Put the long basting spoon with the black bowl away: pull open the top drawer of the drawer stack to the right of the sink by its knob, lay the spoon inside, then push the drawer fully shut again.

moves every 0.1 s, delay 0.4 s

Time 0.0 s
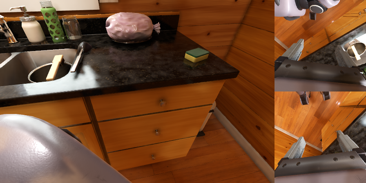C539 R532500292499600501417499556094e550475228 L458500295500600501418500557094e401481269

hold
R502505501501500501500 L496505504501499498500
R504513504503499502500e516497494 L491512510503497495500e481518513
R506521508506498503500e528498493 L485520518504494492500e470530519
R508528510507497504500e534499491 L480527526506492489500e466539513
R510532510508496505500 L478530531507493487500e464547512
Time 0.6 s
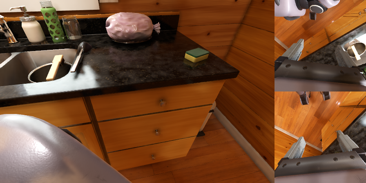C539 R532500292499600501417499556094e550475228 L457500295500600501417500556094e401481269

R509533510509496505500 L479530533507494487500e468554518
R510533512509497505500 L481531536507494487500e474555516
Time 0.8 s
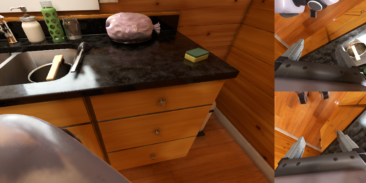C539 R533504293497600504417496556094e553474227 L455504298505600504416502554094e397484272

R510532512509497505468 L483530537507495488462e480548505
R511532510509497505500 L485528538507497489500e486543503
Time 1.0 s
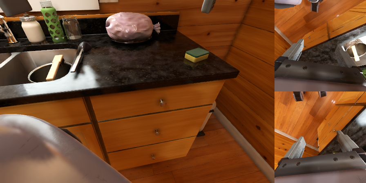C539 R535511295494599509416490553094e560474225 L450510304514599509413508549094e389493275

R510532510509497505500 L487527540506498490500e490536500
R510532511508496505500 L490527542505499491500e493524494
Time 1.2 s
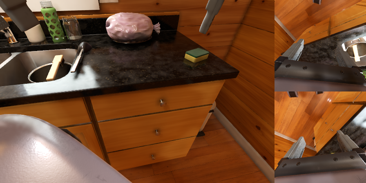C539 R537518298490598516415483550094e567474223 L446517312524596514412515545094e382505279

R510533511508496505500 L491527544505499492500
R510532511509497505500 L492524544504499493500
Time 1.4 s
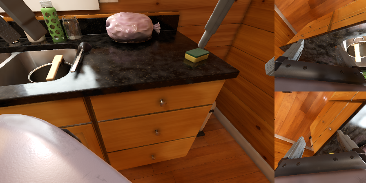C539 R540526300486596523415476546094e572475221 L442524321532592520412521543094e378516281

R509532512509497505500 L493523546504500494500
R507532512509497505500 L496522547503500496500
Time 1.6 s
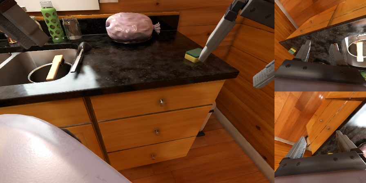C539 R542533303481594528414470542073e577476220 L440530330539589524414526544056e375524281

R506532513509497505500 L498521547501500497500
R505532514508496505500 L499520548499499500500
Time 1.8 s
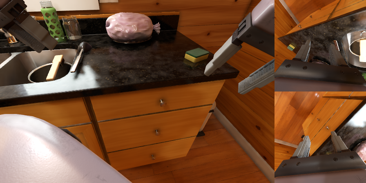C539 R544540305477591534415465538062e582479221 L439535339545586526416530544056e374528280

R505531515508497505500e515520511 L500518549497497502500
R503532515509497506500e513521512 L501515547495495505500
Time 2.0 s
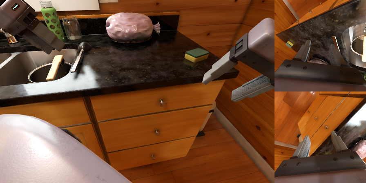C539 R546547308473588539415459533062e587482221 L438540349548583528417533546056e375529281

R501531516509497506500 L500512541492492509500
R500531517509497505500 L498509533491490510500
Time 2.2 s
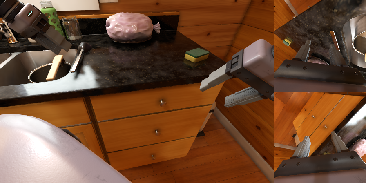C539 R547554311469584544416454528062e591486223 L438544359550582528418535546056e376530287

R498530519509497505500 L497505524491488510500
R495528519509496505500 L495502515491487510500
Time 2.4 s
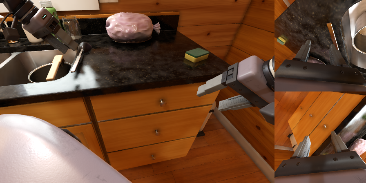C539 R548561314464580549417449523062e595491226 L439548370548584526416534543056e380533296

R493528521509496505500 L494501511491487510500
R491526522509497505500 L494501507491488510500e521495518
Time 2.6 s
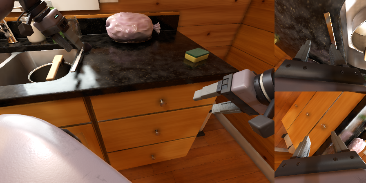C539 R548568318460575553419444517062e598496229 L439550378540589523412531536056e387537307

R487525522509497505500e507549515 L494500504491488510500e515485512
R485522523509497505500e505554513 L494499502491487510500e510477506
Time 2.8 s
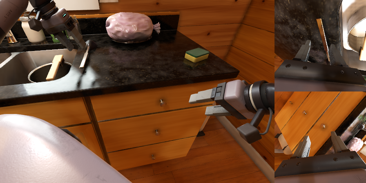C539 R548575322456569557421440511062e600503232 L439551382532593520407527526056e394541316

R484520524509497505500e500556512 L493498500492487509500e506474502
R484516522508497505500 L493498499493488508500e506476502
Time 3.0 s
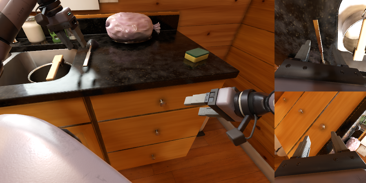C539 R546581327452564560423437505062e603512236 L438552384524596516403521515056e400541321

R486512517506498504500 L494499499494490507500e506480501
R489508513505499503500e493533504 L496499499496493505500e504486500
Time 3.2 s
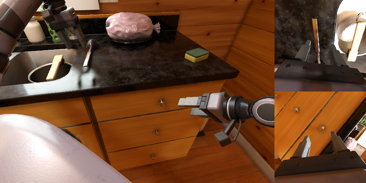C539 R543587332448558563425434499062e604522240 L437551385515598510401514505056e404538324

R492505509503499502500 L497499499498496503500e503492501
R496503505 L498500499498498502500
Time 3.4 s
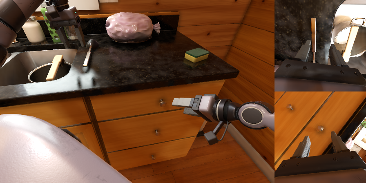C539 R540591337444552565427432493062e604535243 L435551385507600506400508495056e405533324

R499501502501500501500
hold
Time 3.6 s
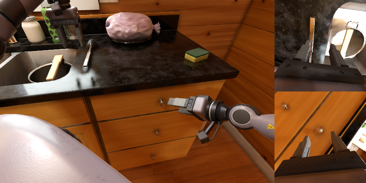C539 R537594340442548566429430489062e603544244 L434550385502600502401502488056e407528325

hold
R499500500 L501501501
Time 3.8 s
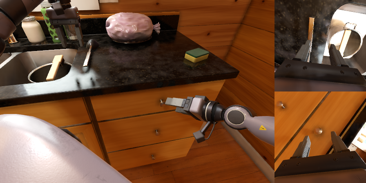C539 R535595342441546566430429487062e601550245 L434550385500600500401500485056e407526325

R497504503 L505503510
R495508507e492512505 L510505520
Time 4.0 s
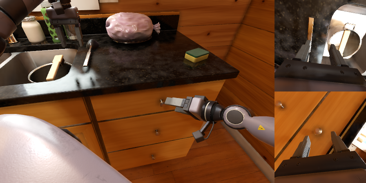C539 R535595342441545567431429487062e601551245 L434550385500600500401500485056e408526325

R493511511e488518506 L514509528
R491511512e485518508 L515513531501499500500
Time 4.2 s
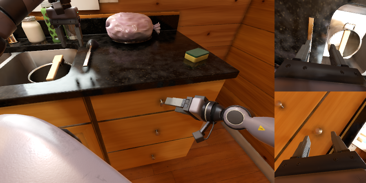C539 R535595342441545567431429487062e601552245 L434550385500600500401500485056e408526325

R490511513 L512523525
R490510513 L508531516
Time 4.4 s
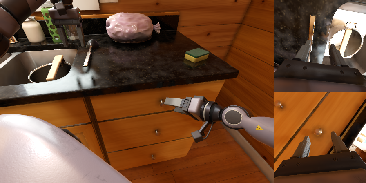C539 R534596343441545567431429487062e601552245 L435551388500600499401500485056e410526326

R491508510 L503529508
R493506507500500500460 L501522503500500500460
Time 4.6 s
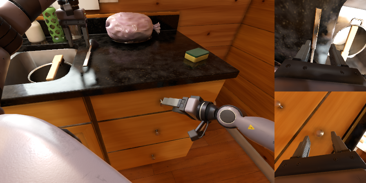C539 R533598346441545567431429487062e598556247 L438553394500600499401500485056e416525329

R496503505500500500460 L500514500500500500460
R499501503500500500460 L500508500500500500460
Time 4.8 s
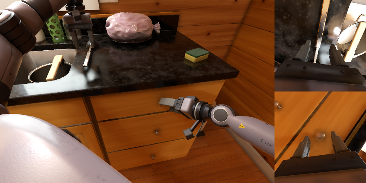C539 R530601348441545567431429487062e594560248 L441559398500600500401500484056e423525332

R499500501500500500460 L500503500501500500460
R499500500500500500469 L500501500500500500480
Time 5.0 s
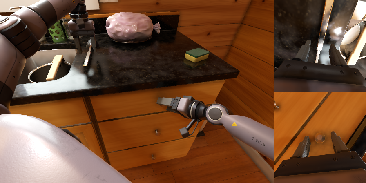C539 R529603350441545567431429487062e591562250 L441565400500600500401500484056e424527332

L500500500500500500500
hold
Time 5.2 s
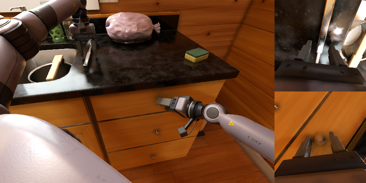C539 R528603351441545566431429487038e589563251 L441567400500600499401500484035e423529332

hold
hold
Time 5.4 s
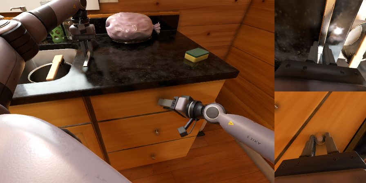C539 R528603352441545566431429487031e589563251 L441568400500600500401500484018e422530332

R501500492 L500491500
R503500482 L500481499
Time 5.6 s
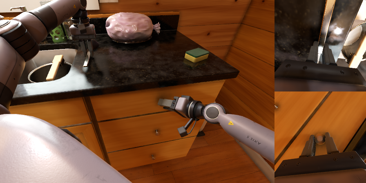C539 R528603352441545566431429487031e589563251 L442568400500600500401500484017e423529332

R506500468 L502470497
R508501458500500499500 L503465493
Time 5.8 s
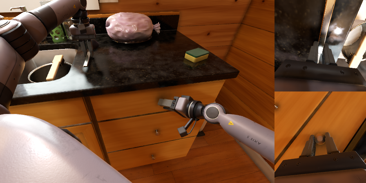C539 R528603352441545566431429487031e589563251 L442568400500600500401500484017e422530332

R508501452500499499500 L509470484501502500500
R508501450e516438495 L513479474500505500500
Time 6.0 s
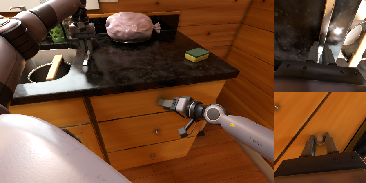C540 R529603350441545567431429487031e590562250 L442566400500600499401500484017e423529332

R510502447e508442494 L515488468500509500500
R511502446e508454488 L517495465500513500500
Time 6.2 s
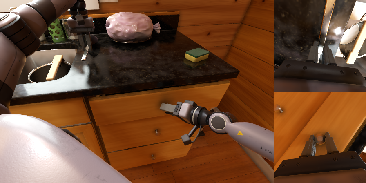C539 R530603342441545567431429487031e596559247 L442559399500600500401500484017e425526332

R511503451e510474484 L517499464499516499500e479504491
R509503460498500499500e512485483 L517500466499516499500
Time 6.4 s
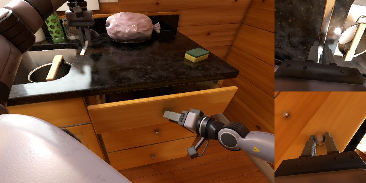C539 R532603332441544568431429486031e602549245 L444553395500600500401500486017e423524331

R507503469 L516500468499515500500
R506503478 L514500471499514500500
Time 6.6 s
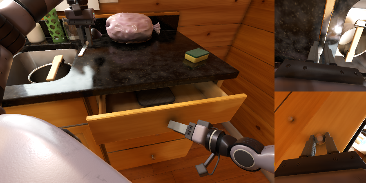C539 R534603320441544568431429486031e604536243 L448551387499600501400499494017e418525329

R504503489 L512500477499511499500
L509500483500508499500
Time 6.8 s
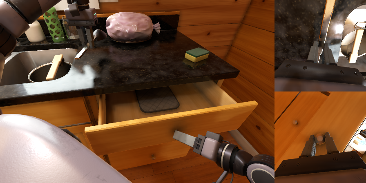C539 R536602310440544567431429486031e606529239 L451551380500600500400500506017e413525327

L506500490
L502500497
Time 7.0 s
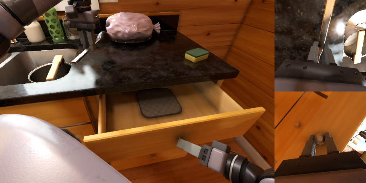C539 R537603304440544567431429486031e609528236 L454551374499600500402499517017e410526326

hold
hold
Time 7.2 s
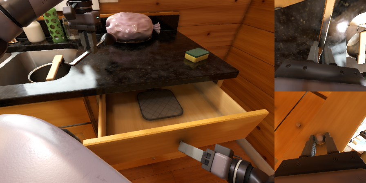C539 R537603303440544567431429486031e610527235 L456551369500600500403500525017e408527325

L510500495500505500500
L522500490500510500500
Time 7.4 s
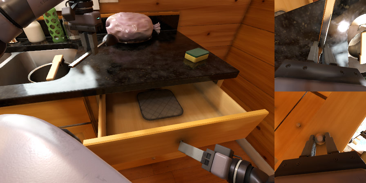C539 R537603303440544567431429486031e610527235 L457551367500600500404500527017e408527325

L532500485501514500500
R501503500499500499500 L537501483500517500500
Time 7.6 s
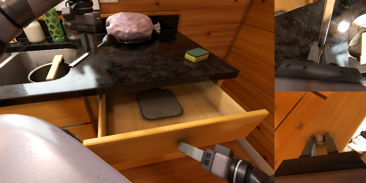C539 R537603303440544567431429486031e610527235 L457551367500600500404500527017e408527325

L539501481500518500500
L540501481500517499500
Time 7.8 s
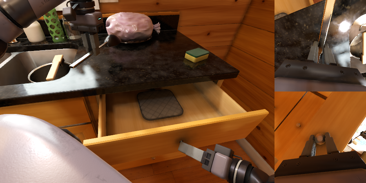C539 R537603303440544567431429486031e610527235 L460551366500600500405500532017e408527325

L540501481500517499500e523492508
L539501482500518500500
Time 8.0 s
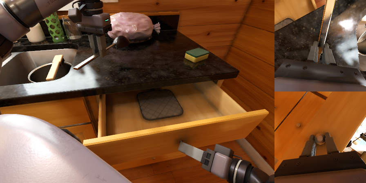C539 R537603303440544567431429486031e610527235 L468551362500600500410500543017e411526327

L540500481500518500500
L540501481500517499500
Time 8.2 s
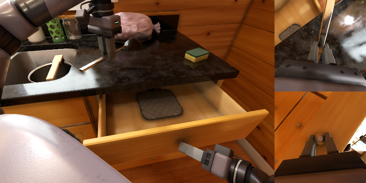C539 R537603303440544567431429486031e610527235 L476551358500600500416499555017e416525329

L540500482500518499500
L539501482500518499500
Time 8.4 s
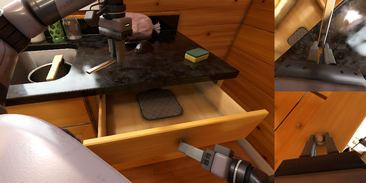C539 R537603303440544567431429486031e610527235 L485552354500600500424500565017e421524331

L540501481500518499500
L539501482501517499500e533493500
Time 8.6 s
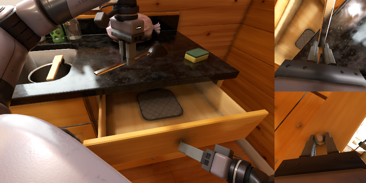C539 R537603303440544567431429486031e610527235 L494552350499600500434500575017e427523332

L538504482501517500500
L537509482500517500500
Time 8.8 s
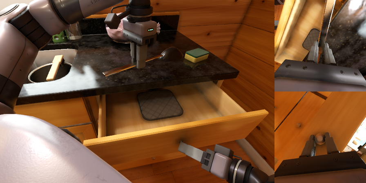C539 R537603303440544567431429486031e610527235 L503552346500600500445500584017e434522334

L532522485500514499500
L525534488500510499500
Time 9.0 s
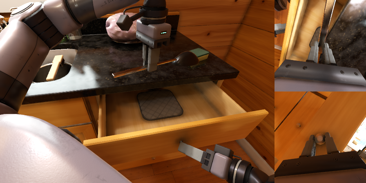C539 R537603303440544567431429486031e610527235 L511552341500600500457500590017e442521334

L514544493
L505549497500501499500
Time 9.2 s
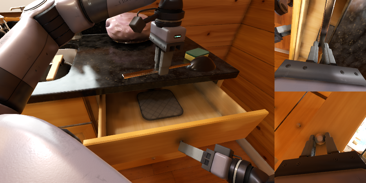C539 R537603303440544567431429486031e610527235 L520553337499600500469499595017e449520334

L500550500
L499551500
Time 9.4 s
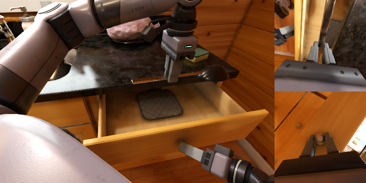C539 R537603303440544567431429486031e609527235 L526559334499600500479499598017e456521334

L500551499e498521502
L500550499e500519501
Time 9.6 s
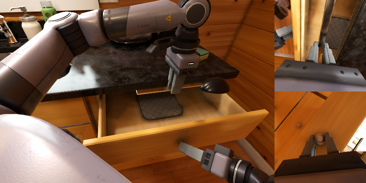C539 R537603303440544567431429486031e609527235 L529569333499600500481500598017e458526334

L500546500
L500539500
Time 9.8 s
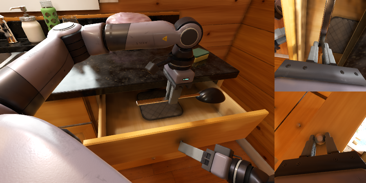C539 R537603303440544567431429486031e610527235 L529581333500600500481500598017e457531335

L500530499
L500521499500500500516
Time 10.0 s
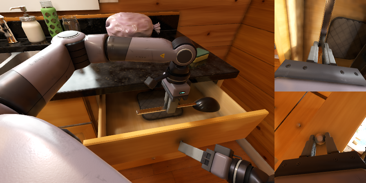C539 R537603303440544567431429486031e610527235 L529592333500600500481500598017e457536336

L500512500
L500504501
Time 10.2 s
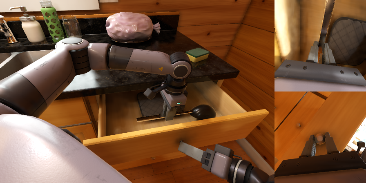C539 R537602303440544567431429486031e610527235 L529602333500600500481500598017e457540336

L500501500
hold
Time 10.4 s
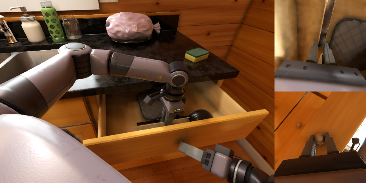C539 R537602303440544567431429486031e610527235 L529608333500600500481500598017e457544336

hold
hold
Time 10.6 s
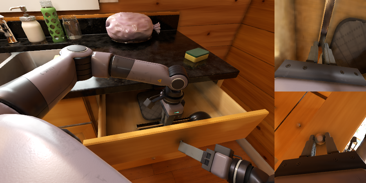C539 R537602303440544567431429486031e610527235 L529610333500600500481499598022e458545336

hold
hold
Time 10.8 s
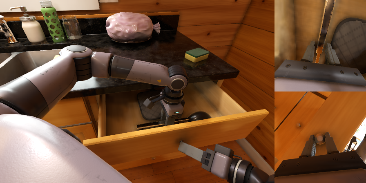C539 R537602303440544567431429486031e610527235 L529610333500600500481499598033e458545336

L500486501
L500471501500500500517
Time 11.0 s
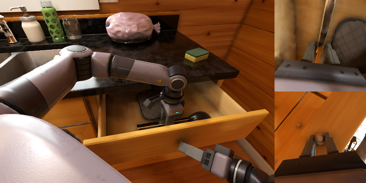C539 R537602303440544567431429486031e610527235 L529610333500600500481500598033e458545336

L500461501
L500458500
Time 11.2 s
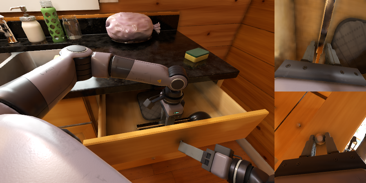C539 R537602303440544567431429486031e610527235 L529610333500600500481500598033e458545336

L501454501
R501503501 L500454501
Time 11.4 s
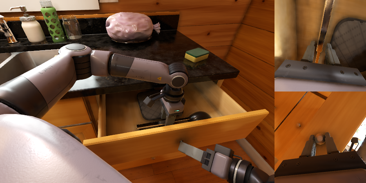C539 R537602303440544567431429486031e610527235 L529605333500600500481500598033e457544336

R499503509 L497454499
R497503521 L493456498
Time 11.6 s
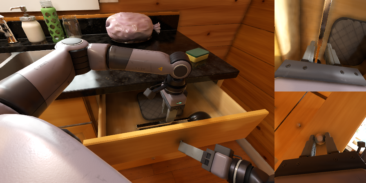C539 R537602303440544567431429486031e610527235 L529597333500600501481499598033e457541336

R494503535 L486458496
R492503544 L480461494
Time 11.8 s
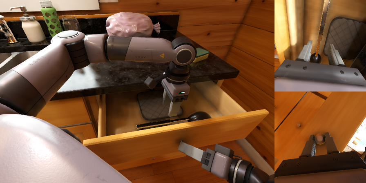C539 R537602303440544567431429486031e610527235 L529586333500600500481500598050e457536336

R490502548 L478469492
R489502550 L478478492e481487498
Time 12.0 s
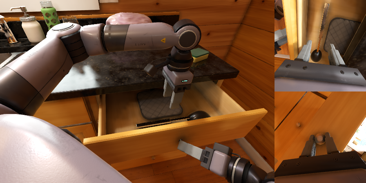C539 R537603305440544567431429486031e609527236 L528576333500600500481500598050e456532336

R488501551 L482486494
R488500551 L487491496
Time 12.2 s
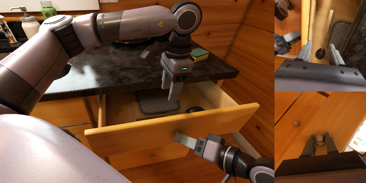C539 R535603313440545567431429486031e607529238 L524567331500600500481500598050e454527336

R490500545 L494496498
R491500538
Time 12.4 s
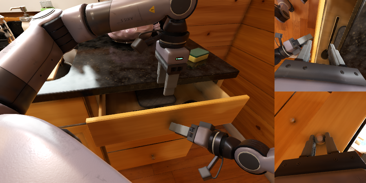C539 R533603324440545567431429486031e605535242 L519561329500600501481499598050e450524335

R493500529 L500500500
R495500520
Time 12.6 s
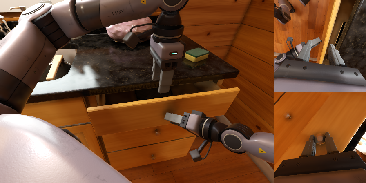C539 R531603335441546566430430487031e603545244 L515558328500600501481499598050e446522335

R497500511
R498500507501500501519
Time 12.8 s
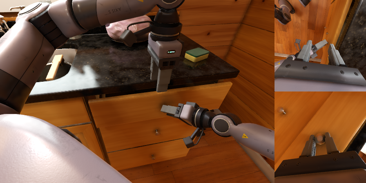C539 R530603344441546566430430487031e598557247 L515557328500600501481499598050e445522335

R498500504
R498500504
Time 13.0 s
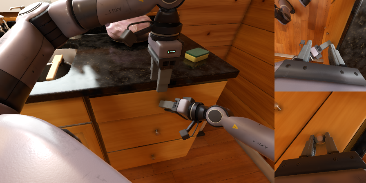C539 R529603349441546566430430487031e592561250 L515557328500600500481500598050e445521334

hold
hold
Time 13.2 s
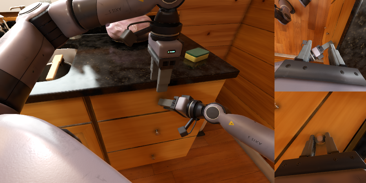C539 R528603351441546566430430487031e590562251 L515557328500600500481500598050e445521334

hold
hold
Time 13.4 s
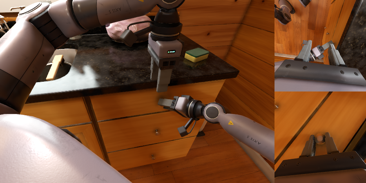C539 R528603352441546566430430487031e589563251 L515557328500600500481500598050e445522335

hold
hold
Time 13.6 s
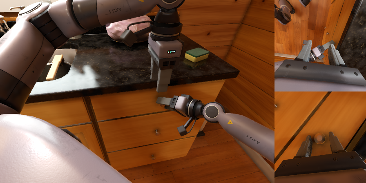C539 R528603352441546567430430487050e589563251 L515557328500600500481500598050e445521334

R510493490500500500520
R519486479
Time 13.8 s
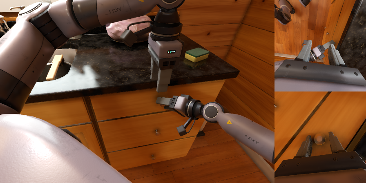C539 R528603352441545567431429486050e588564251 L515557328500600500481500598050e445522335

R527480471e537475479
R529479468e538475472
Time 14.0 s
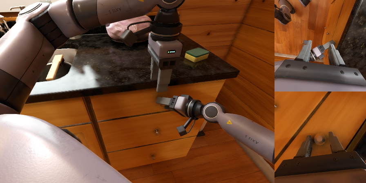C539 R528603352441545567431429486050e588564251 L515557328500600500481500598050e445522334

R525481472e530483474
R518486479
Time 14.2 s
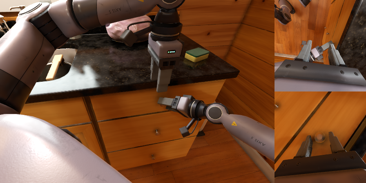C539 R531601349441545567431429486050e591563250 L515557328500600500481500598050e445522334

R509493489
hold
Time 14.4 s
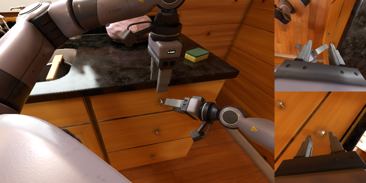C539 R537597343441545567431429487050e599558245 L515557328500600500481500598050e445522334

hold
R500500500
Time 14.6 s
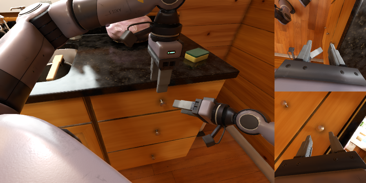C539 R541593337441545567431429486050e606553240 L515557328500600500481500598050e445522335

hold
hold
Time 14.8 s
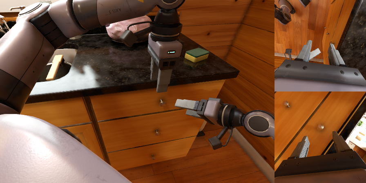C539 R543591335441545567431429486070e608552237 L515557328500600500481500598050e445522335

hold
hold
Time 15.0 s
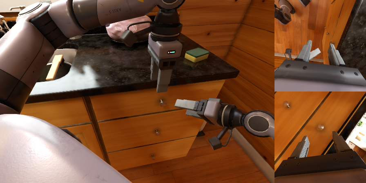C539 R543592335441545567431429486070e608552237 L515557328500600500481500598050e445522335

hold
hold
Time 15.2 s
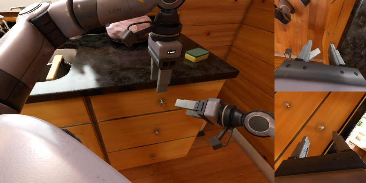C539 R543592335441545567431429486070e608552237 L515557328500600500481500598050e445522335

hold
hold
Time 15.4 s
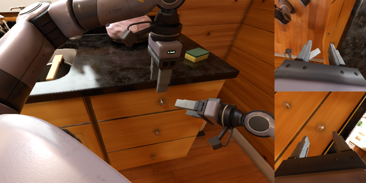C539 R543592335441545567431429486070e608552237 L515557328500600500481500598050e445522335

hold
hold
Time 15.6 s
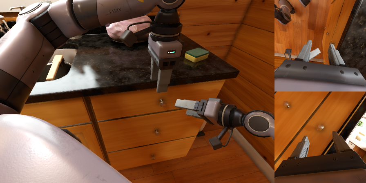C539 R543592335441545567431429486070e608552237 L515557328500600500481500598050e445522335

hold
hold
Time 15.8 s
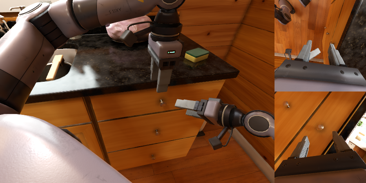C539 R543592335441545567431429486070e608552237 L515557328500600500481500598050e445522335

hold
hold
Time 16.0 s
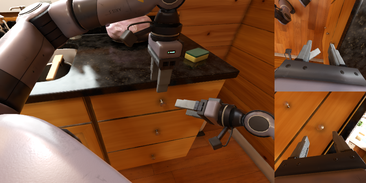C539 R543592335441545567431429486070e608552237 L515557328500600500481500598050e445522335

hold
hold
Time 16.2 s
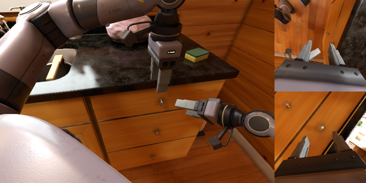C539 R543592335441545567431429486070e608552237 L515557328500600500481500598050e445522335

hold
hold
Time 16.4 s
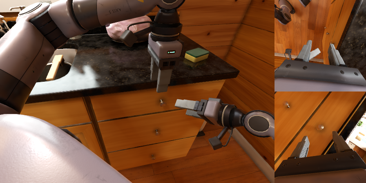C539 R543592335441545567431429486070e608552237 L515557328500600500481500598050e445522335

done
